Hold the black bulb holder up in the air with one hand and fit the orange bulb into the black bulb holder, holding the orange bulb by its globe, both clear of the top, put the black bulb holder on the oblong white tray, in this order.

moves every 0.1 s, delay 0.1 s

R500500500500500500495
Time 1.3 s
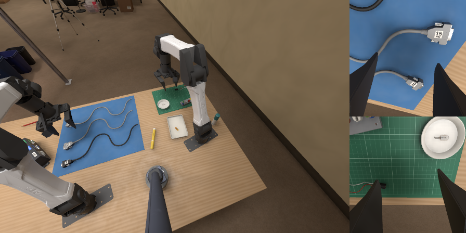C556 R495632392500600498413499451075 L367634319502600500413501451075

R498498493500499500500
R495496481501498500492
R492493464501497500500
R489490446502496500491
R488486436504495502500
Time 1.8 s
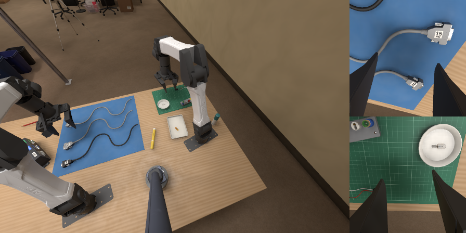C556 R493633383501600496415499448053 L367634319502600500413501451075

R491487432506495502491
R498492432506496502500
R504499433505497502491
R511505435505497502500
R517510437505497502490
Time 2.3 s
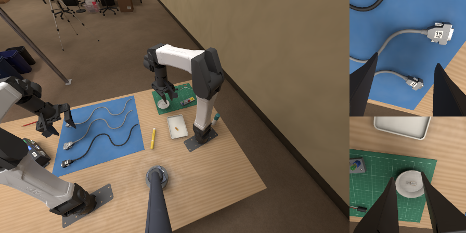C556 R492630359500600499420499440035 L367634319502600500413501451075

R521517441505497503500
R523525446505497503500
R520534458504498503500
R513543473
R504544488
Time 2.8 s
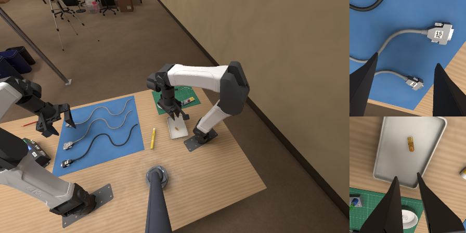C556 R501637335499600501425500434025 L367634319502600500413501451075

R497539499
R492527504
hold
hold
hold
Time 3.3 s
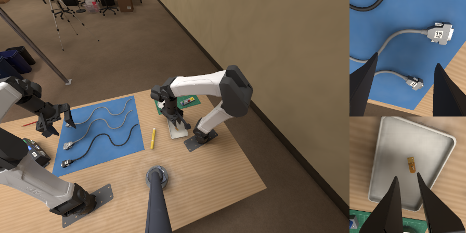C556 R502648333498600502424499435025 L367634319502600500413501451075

R498506502
R499514499502501499500
R499523497502502499500
R500526496502502498500
R499524497
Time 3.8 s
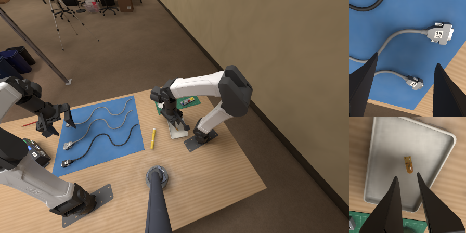C556 R501651333497600503424500435025 L367634319502600500413501451075

R497516500502503500500
hold
R497506502
hold
R501505500501501499495
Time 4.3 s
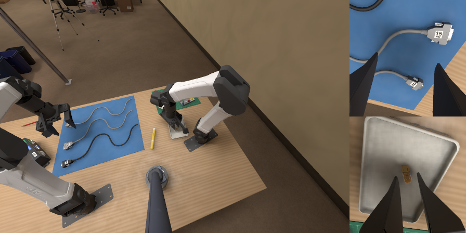C556 R500655332497600504423500436025 L367634319502600500413501451075

R502507500501502499500
R501509499501503500500
R501509499
R501509500501502500497
R500508501501500501500
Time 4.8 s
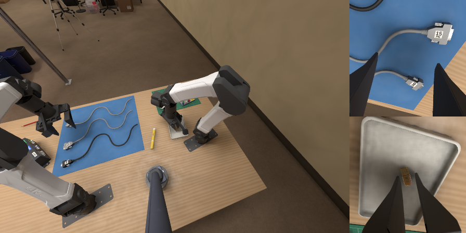C556 R501657332497600504422500438017 L367634319502600500413501451075

R500508501
R503509500
R505509499500499499500
R506509498
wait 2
R506509499500499498497
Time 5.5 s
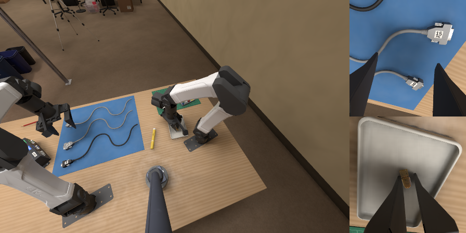C556 R500658332495600505422499438017 L367634319502600500413501451075

hold
R506509499500499498497
hold
R506509499500499498497
hold
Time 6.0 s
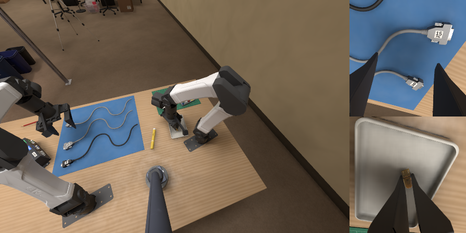C556 R500658332495600504422499438009 L367634319502600500413501451075

hold
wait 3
R504496500500499498497
R501482501500499498497
R500462502500499499497
R497443503500497500497
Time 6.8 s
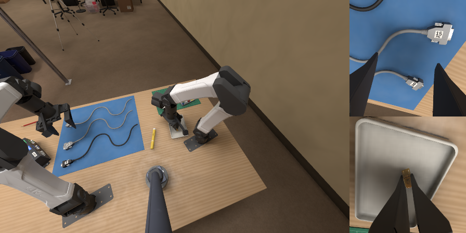C556 R501657332496600504422499438009 L367634319502600500413501451075

R491434506501488501497
R490438506500476499497
R490455507499464496497
R487473509499455493497
R481487512499449492497
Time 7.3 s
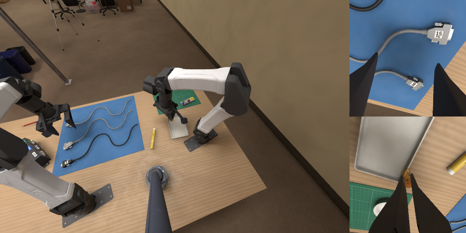C556 R493635336491599505438498422009 L367634319502600500413501451075

R474494515499446493497
R466496517499444496497
R461498517499443498497
R456500517499443499497
R453503515499443499497
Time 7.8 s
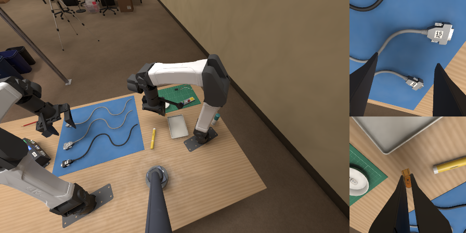C556 R482634341495600502487501401009 L367634319502600500413501451075

R450507514499443499497
R449512512499444500497
R453526509499449500497
R459541506499457500497
R470554503499468500497
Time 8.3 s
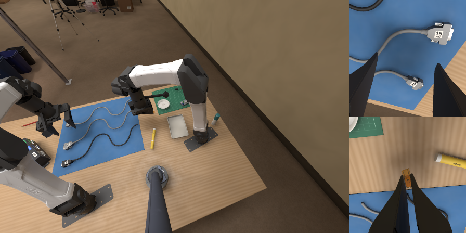C556 R466638346496600499545500411009 L367634319502600500413501451075

R480560502
R490555499
R494545498498492502500
R493532497
R492524496
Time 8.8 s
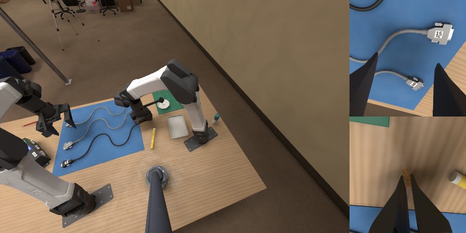C556 R462655346499600497563498422009 L367634319502600500413501451075

R493520495498496502500
R496518495
hold
R499512495
R499511495498498500497
R499511495498498500497
hold
R499511495498498500497
hold
R499511495498498500497
R499511495498498500497
R499511495498498500497
R499511495498498500509
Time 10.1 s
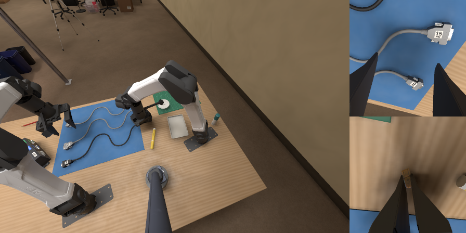C556 R460659346496600497564500423009 L367634319502600500413501451075

hold
R497512498
hold
R497504499499499501500
R496492501500499501500
R496473503501500501500
R494451504501501501500
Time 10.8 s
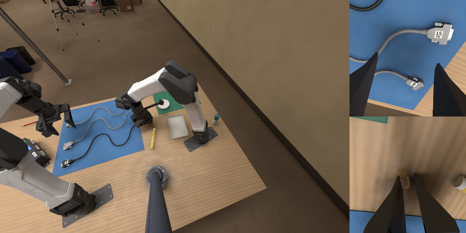C556 R461659346497600496564499423018 L367634319502600500413501451075

R496436508501508502500
R503433514502519501500
R515444519502532499500
R526463524501544496500
R530480526501551494503
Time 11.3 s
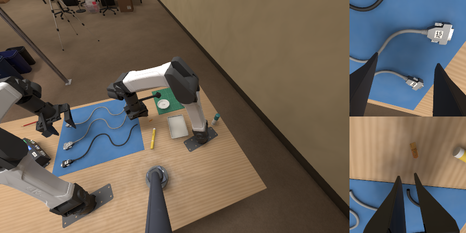C556 R457642349493600498556502417018 L367634319502600500413501451075

R529489526501555494500
R524492525502557495500
R519495525503557496500
R516499525503558496500
R515501525503557496500
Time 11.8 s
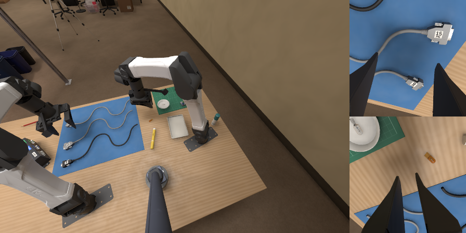C556 R467636360496600502500502400021 L367634319502600500413501451075

R514501525503558496500 L505500505500503500496
R514500526503558497500 L513500515501509500500
R513500527504558497503 L525501527502517501494
R513501527504558498500 L540501541503526501500
R512502529504558498500 L552503548503532501494
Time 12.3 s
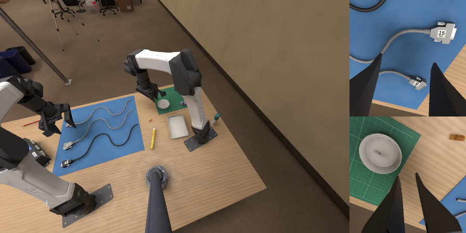C556 R472636369501600506440505421023 L369634321501600500411501454065

R512502529504557498500 L559505548503534501500
R512503531504557498500 L562506544502534501494
R512503532505557498500 L563506539502533501500
R514504534505557498500 L564506535502533501494
R516504536505558498500 L567506530502533501500
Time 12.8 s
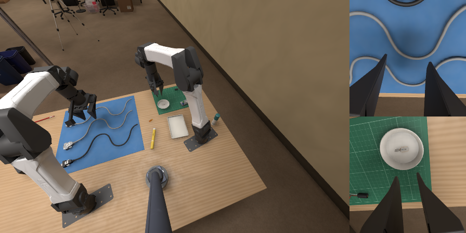C556 R477636380505600508404507474024 L391634338501600505400501493053

R518504538506558498500 L569507525502533501495
R520504539506558498500 L571507520501532501500
R522504540507558497503 L572507515501532501494
R524504540507557497500 L572507511501531501500
R527504542507557497500 L572508506501531501495
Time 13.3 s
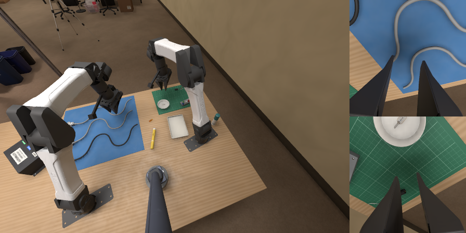C556 R484636393511599509408507538024 L418635348503599510405500532036

R531504542507557498500 L573508502501530501500
R535505543508557498500 L574511498501530501494
R538507542508558497500 L573514494500529501500
R536516538507552497500 L564523491498526502500
R529530530504542496500 L546536491495520503500
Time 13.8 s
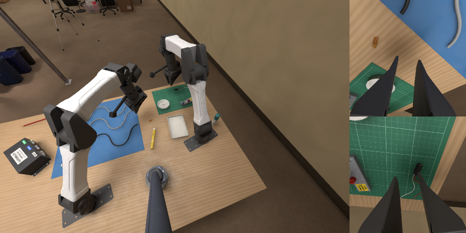C556 R496636408517598508449502586027 L446636349507599513423498564025

R520539520502529497500 L526543493493513504500
R511542512500518497500 L511543496
R506537506 L503536500495503502500
R502526505 L500525501
hold
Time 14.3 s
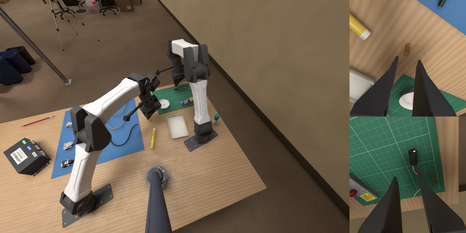C556 R503646414522597503482501598027 L458646346506600506435499576025

hold
hold
R504514502500503498500 L507513509500505500500
R506521503499504498500 L515514518502509499500
R507528503499505497500 L527517529506515497500
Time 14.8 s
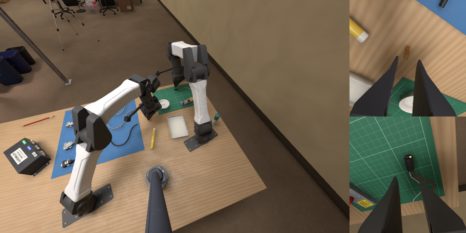C556 R503648416522597504484499599027 L459648346506600506436499577025

R508532505499505497500 L535519534509520496500
R509531505499505497500 L537523527509524496500
R509527505499505497500 L536528518507525497500
R507520504 L527532508503520499500
L516539501498515501500
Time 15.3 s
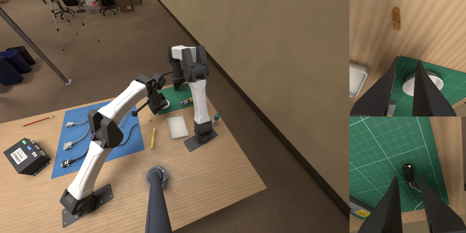C556 R504654416523597502488500599027 L469651358513598517451492587025

L508537498496509502500
L504531497495506502500
L503523497
R505511499 L503518497
hold
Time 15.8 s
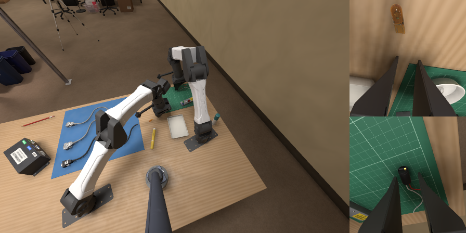C556 R505655417524597503489499599027 L473658358514598514461492592025

hold
L498506496498501500500
L492494493498498501500
L479488482494487502500
L466485471489475504500
L459485464487468505500
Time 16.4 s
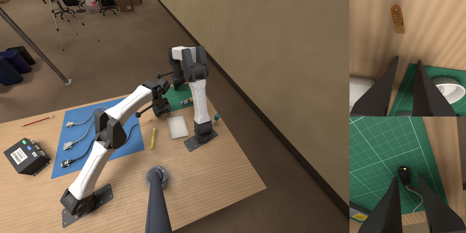C556 R505655417524597504490499599027 L472657358514598515460491591025

L456486467489467505500
L465487478495474504500
L477488488500482502500
L489490496
L497491502
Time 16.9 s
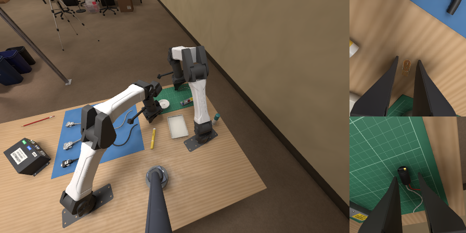C556 R505655417524597504490499599027 L458657346504600502434501575025

hold
hold
R507513494496502497495 L503494505504499497495
R508514491494502496500 L505498504503500496500
R508515490 L506499504
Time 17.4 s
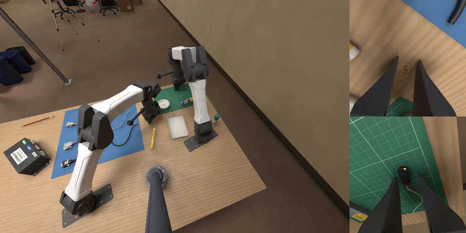C556 R505655417524597504490499599023 L458657346504600503432500574020

R508515491494501495500 L506498504502500496497
R508514492 L506499505
R508514493495501495500 L505501504502500496500
R508515493 L505503504
R507516492495501496500 L505505503
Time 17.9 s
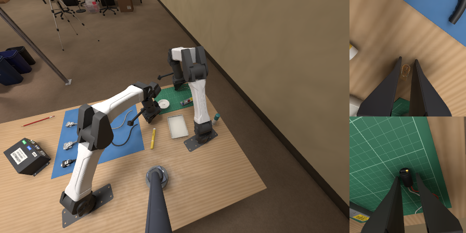C556 R505657416525597501490502599022 L458658346505600504432501574017

hold
L505505503501500497500
hold
hold
L504503501500501499503
L504502499499503502500
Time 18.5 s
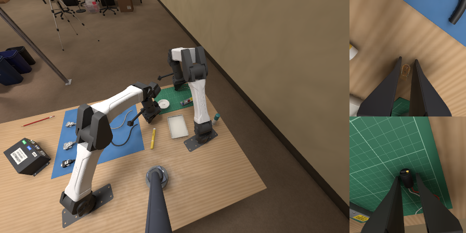C556 R506658416526597500490502599022 L459658346506600504433500574017

L504502498498503502500
L503503498498503502497
L503513496
L502523494497502502500
L501525494
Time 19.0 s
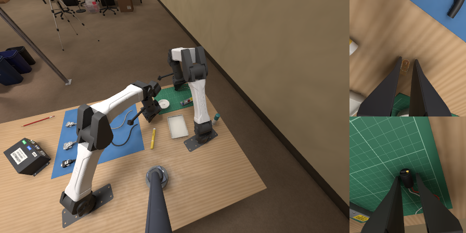C556 R506658416526597500490502599022 L459657347505600505434499575017

L500524495496501502500
L501520496497501502500
hold
R506514493495501497500
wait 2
L501506498498502500503
L500495500499503499500
L501492499499503498500
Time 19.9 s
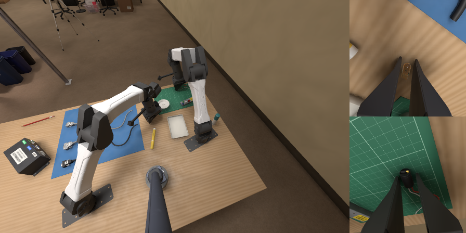C556 R506658416526597500490502599022 L459658346505600505434499575020

L501494499499503498497
L502507497498502499500
L503519496497502500500
L503521496
L502521496
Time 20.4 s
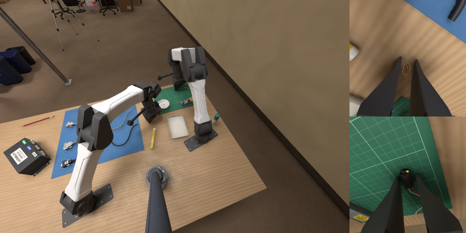C556 R506658416526597500490502599022 L459658346505600504435500576017

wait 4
L506513500499502499500
L509508504501502498500
L510508504
L510510504
L509511504500502498500
L509513503
hold
hold
L511508506502502498500
L513504508503502497500
L514504508
L513506507
L510510504500502498500
L506514501
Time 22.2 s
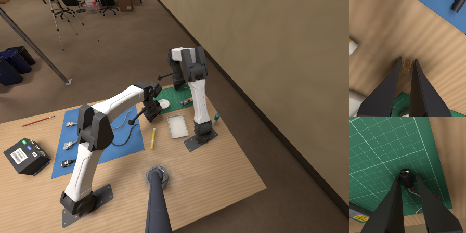C556 R506658416526597500490502599022 L461657348507600507436499577017

L505514500
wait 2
L502496502501501499500
L498484503504500498500
L494483501503499499500
L491487498501499499500
L492492497500499500500
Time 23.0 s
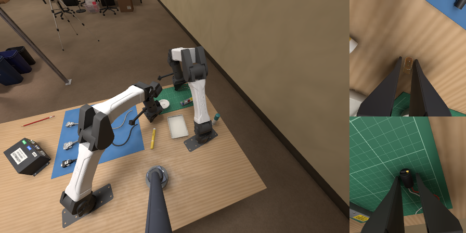C556 R506658416526597500490502600022 L461658348507599507435499576017

L493499497499499501500
L493511496496499502500
L493520495495499503500
L493521494494499503500
L493521494
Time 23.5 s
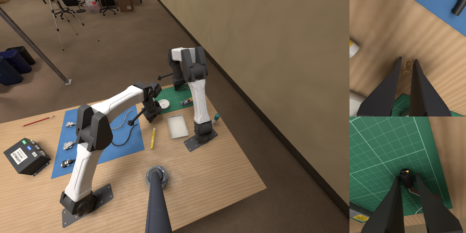C556 R506658416526597500490502600022 L460658347507600506435500576017

hold
hold
R506514493495501497497 L493519495495499502497
hold
R506513492495501497497
L493519496495499503497
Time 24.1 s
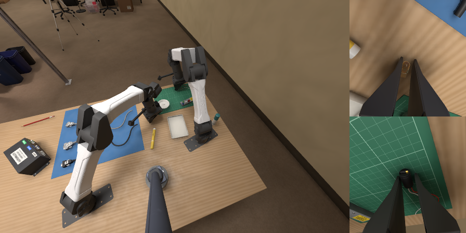C556 R506658416526597500490502600019 L460658347507600505435500576014

R506513492495501497497
L493519496495500503497
R506513491495501497497
hold
hold
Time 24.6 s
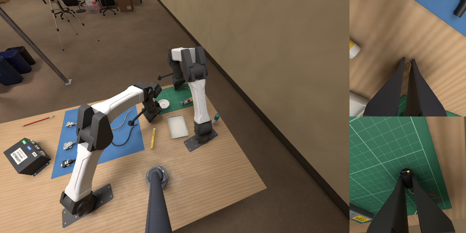C556 R506658417526597501491502600013 L460658346507600505435501576009

R506513491494501497496
R507513491494501497509 L493519496495499503496
L493519496495499503509
hold
R506513491
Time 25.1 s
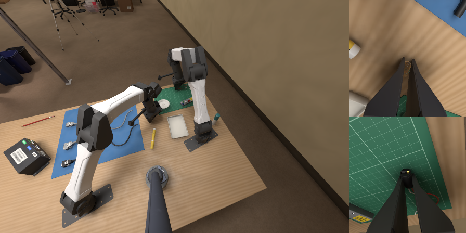C556 R506658417526597501491502600013 L460658346507600505435501576009

hold
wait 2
R503501494496500497492 L494507498497500502492
R500486496499500498500 L496493499499500501500
R496466498502500500500 L497472500501500500500
R491447503506500502500 L497452500503499497500
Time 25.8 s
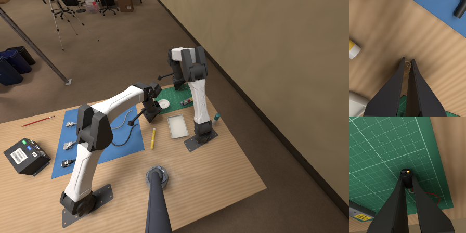C556 R506656415527596499490503599012 L459657346506600504435501576009

R480433503512497507500 L488437498502495492500
R467426499516494511500 L475431492500490487500
R452431491519488517500 L458431484495484482500
R438443484520483521500 L447436478491478477500
R431461477519479524500 L443449468486475474500
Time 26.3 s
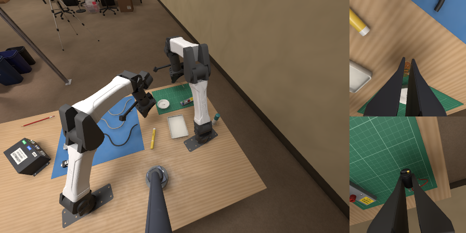C556 R497637416518597515485487598012 L453640346517598506429507570009

R427476473518476525500 L448460459483473470500
R426480472518473527500 L460466455483473466500
R425477471520472528500 L474463457485471462500
R427469467522471530500 L490458467488470460500
R431463462524470531500 L505454479491469458500
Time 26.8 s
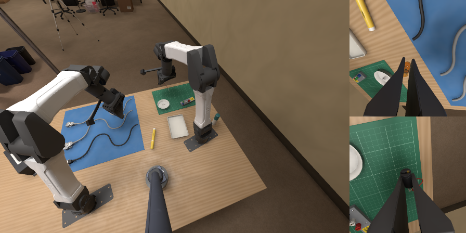C556 R474631403486594532465466587012 L430629334546589500417542537009

R436460456524469531500 L520453492491470457500
R442460450524469531500 L530453503490471456500
R449460446523469530500 L533452511489474457500
R456460441523468530500 L530452514489478459500
R463460436522468530500 L524455512491483465500
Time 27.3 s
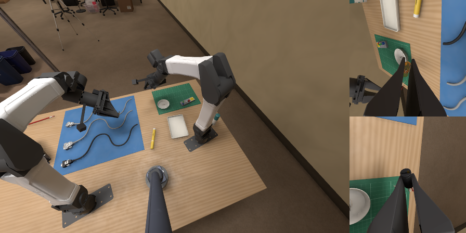C556 R455623384447575539454436561012 L434617330577562511437578502009

R470460433522468530500 L516459509493487472500
R477462429522468530500 L510467506
R485464427522469530500 L505475503499495487500
R492467430521470529500
R498470436520473527500 L501487500
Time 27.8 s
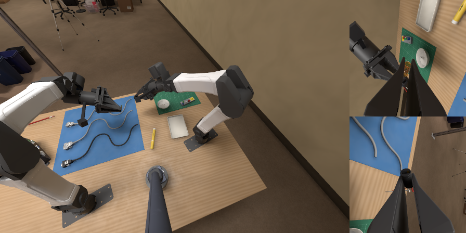C556 R447614356415545526461412527012 L439608333589542517460591488009

R501473449517478523500 L500490499
R502477461514483519500
R501481474
hold
R500489491505495506500
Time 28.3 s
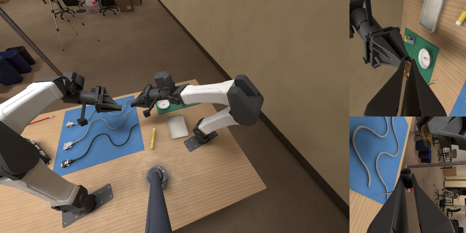C556 R448609342405527514474404509012 L440607334590541518461591487009

hold
hold
hold
R501496496
hold
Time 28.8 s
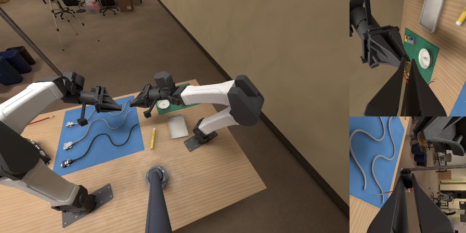C556 R447608342404524512476403506012 L440607334590540518461591487009

hold
R498493502501501504500 L507494498501501498500
R495490506500504505500 L514496498500503499500
R492485508500506507500 L521497499500505498500
R490483509500507508500 L524497502500506498500
R490483508500506508500 L522497504500505497500
R491486507 L516497507
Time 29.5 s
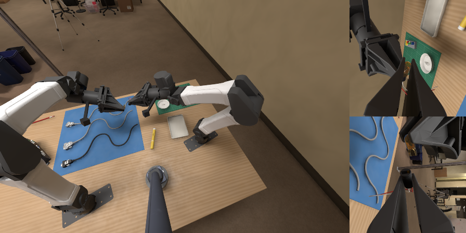C556 R446605343403520516481402507012 L444607333591540514461591489009

R493488506500504505500
hold
L504498506500501498500
hold
hold
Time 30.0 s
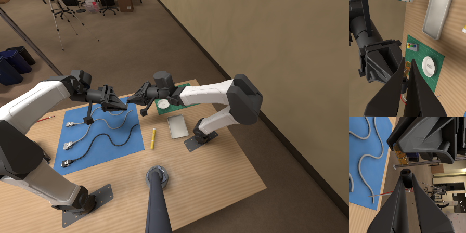C556 R445604344403517519484402508012 L447607334591540513461592489009

R498494497498499503500 L504497502496500497500
R499494493495496503500 L504495501493498496500
R499495491494495503500 L504494501491497496500
R500496490494495502500 L503494501491497496500
L503495500
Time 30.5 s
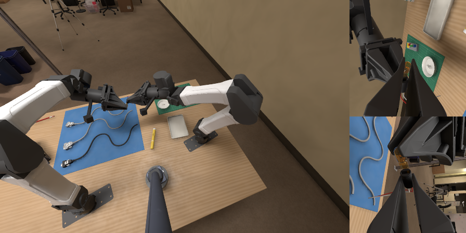C556 R445603343403517517485402510012 L447606334591539513462591485009

hold
R500498495
R500498496498498501500
hold
R500499496 L502498501
R501499494499497501500 L499500503501500500500
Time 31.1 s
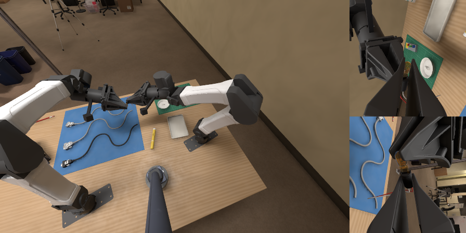C556 R445603342403517515485402513012 L447605334591539513463591481009

R502500491500495501500 L497503505503499502500
R502500486500493501500 L495505508504499503500
R503499481500491502500 L494507511506498504500
R503497472500487502500 L492509517508497505500
R504495462500481503500 L488513524511496507500
R507492450499475504500 L484516533514494509500
R509490439499470505500 L480519540517493511500
R510490437499469505500 L479519541
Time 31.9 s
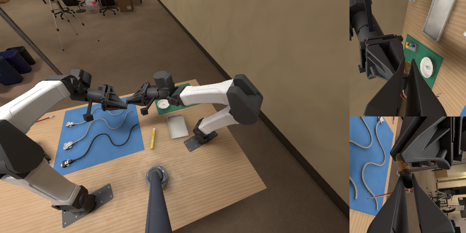C556 R445602341402516512486402513012 L446605335591540514463591481009

L479519541517493511500
hold
L479519540517493511500
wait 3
R510487440499470506500 L479514541518493509500
R510483441499471508500 L478510542519493507500
R509478443500472509500 L477505543520492505500
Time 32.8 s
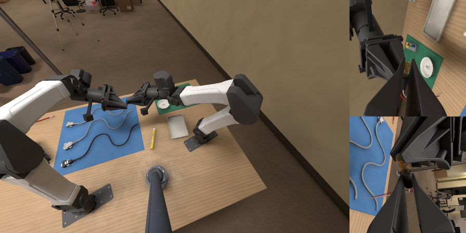C556 R445602340402516512486402513012 L446606335591540514463591481009

R509475444500473510500 L477502544520492504500
R509476444 L477503544520492505500
hold
hold
hold
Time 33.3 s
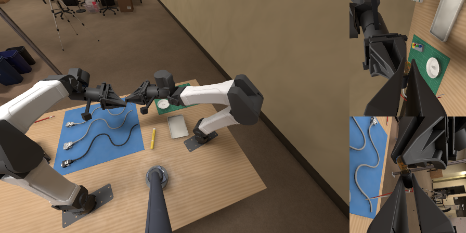C556 R445599341401511513490401512012 L446603336592535516468593483009

R512484432500466507500 L474515548520490511500
R516481422500461508500 L469518555522488514500
R519479411500455508500 L464521563525486516500
R523479403500451509500 L460524568525484518500
R524480402500450508500 L460525569526484518500
R525480402
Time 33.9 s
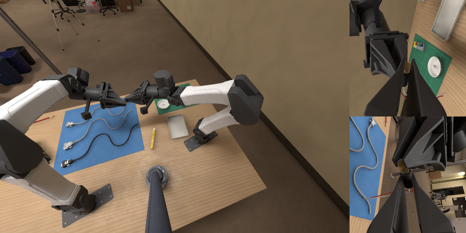C556 R444598340401510511491401511012 L446602337592534517469593483009

hold
hold
R519484417500458506500 L466522557524488516500
R514487431500466505500 L473519547520490513500
R510490446500474504500 L479515536516493510500
R506493461500481503500 L485510526512495507500
R504496476500488502500 L491506517508497504500
R502500490500496501500 L496501507504499502500
R502503505500503500500 L501496498499500499500
R502506517500509499500 L505492490496502497500
R502506519500510499500 L505491489495502496500
R501506519500510499500
L504491491
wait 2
R501504506500504500500 L501495496498500498500
R501503499500500500500 L499499499500500500523
R501503497500499500500 L499500500
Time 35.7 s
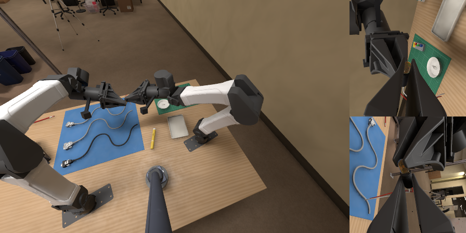C556 R445599342402511515491401511012 L446602336593534515470593480013

L499500500
hold
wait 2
L484494494500499500500
R501505500500500499500 L467487489501498500500
R502515505502503492500 L448478484503493500500
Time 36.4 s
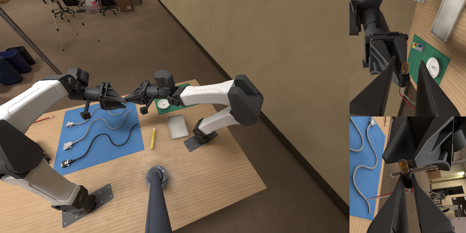C556 R445599342402511514491401511012 L445602336593534515469593480032

R504529511504505483500 L437472482505488500500
R510547517507508469500 L444475480505487499500
R518559521509509458500 L460476479505490499500
R532563520512508451500 L480478481505495499500
R547569516512505445500 L493484486504498498500
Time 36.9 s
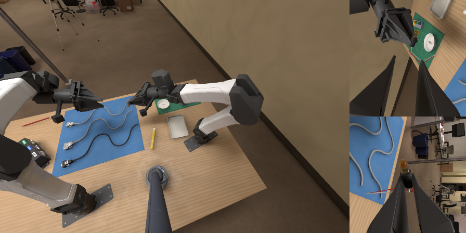C556 R446608345407531520470405508012 L424596333588535531470593479032

R565572510511502440500
R580569504510498438500 L502493494
R591557497508494438500
R598544492507490439500
R603531487505486441500
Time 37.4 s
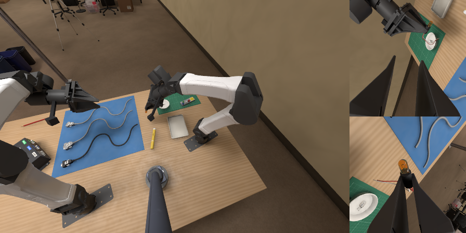C556 R464625348439574528422437498012 L423595331588534532471593479032

R604523483503484444500
R597528479501484450500
R584537475499486457500
R564547475499489469500
R546554477499493479500
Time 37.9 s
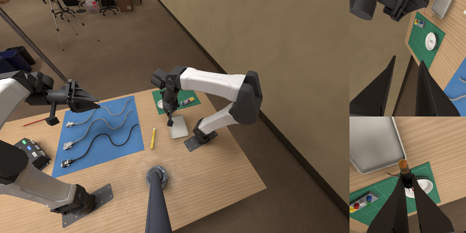C556 R492635342482595524402486483012 L423595331588534532471594479032

R530547482
R514534491
R501519499
hold
hold
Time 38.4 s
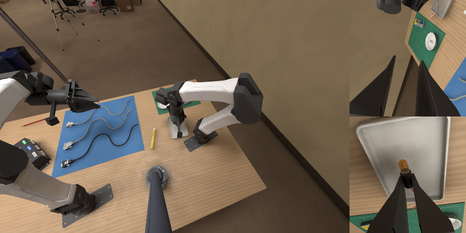C556 R503650335497598520403502478012 L423595331588534532471594479032

hold
hold
hold
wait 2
R500507500
R501513498502500501500
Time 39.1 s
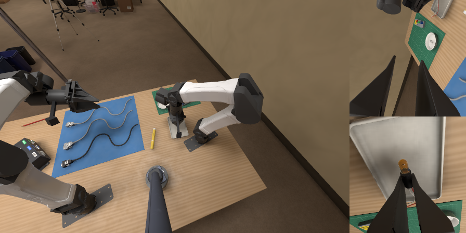C556 R502651335495597522402500478012 L423595331588534532471594479032

R502520497503500501500
R503523496
R501520498504501502500
R498514500
R496508502
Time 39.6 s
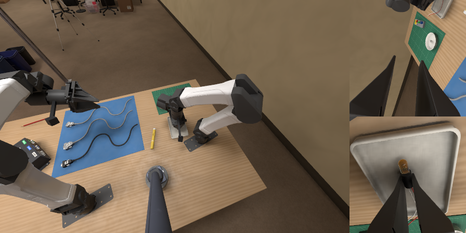C556 R504657333496597522403502477012 L423595331588534532471594479032

hold
hold
R496508503502502502514
hold
hold
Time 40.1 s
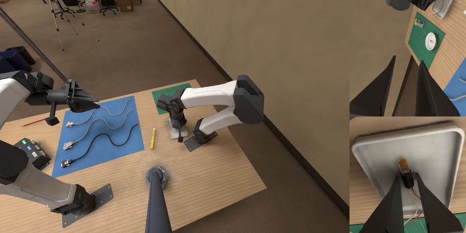C556 R504657333496597524403501477026 L423595331588534532471594479032

R496508502501501502500
R497501501
R498489500500500501500
R499472495500500500509
R501453488499500500500
R502439482499500500509
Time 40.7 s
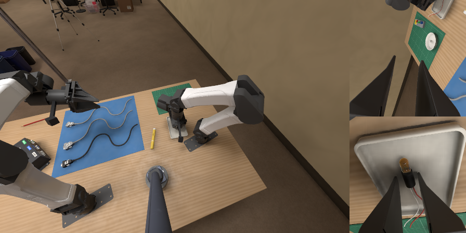C556 R504654333496597523403501477035 L423595331588534532471594479032

R509437477
R518448476
R524462479
R524475486
hold
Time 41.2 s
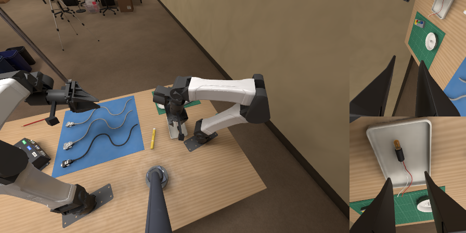C556 R502635326490597523404496474043 L423595331588534532471594479032

R513491497501503496503
hold
R503495501
hold
hold
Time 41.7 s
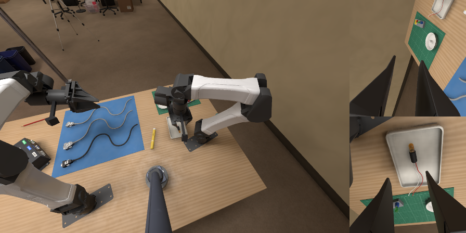C556 R506633324497598522403502476046 L423595331588534532471594479032

hold
hold
hold
hold
hold
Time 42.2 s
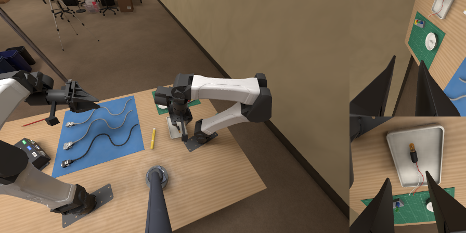C556 R507633324497598522403502476046 L423595331588534532471594479032

hold
hold
hold
hold
hold
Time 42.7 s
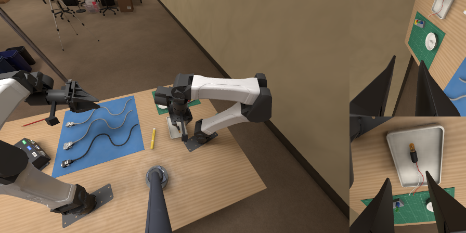C556 R507633324497598522403502476046 L423595331588534532471594479032

done
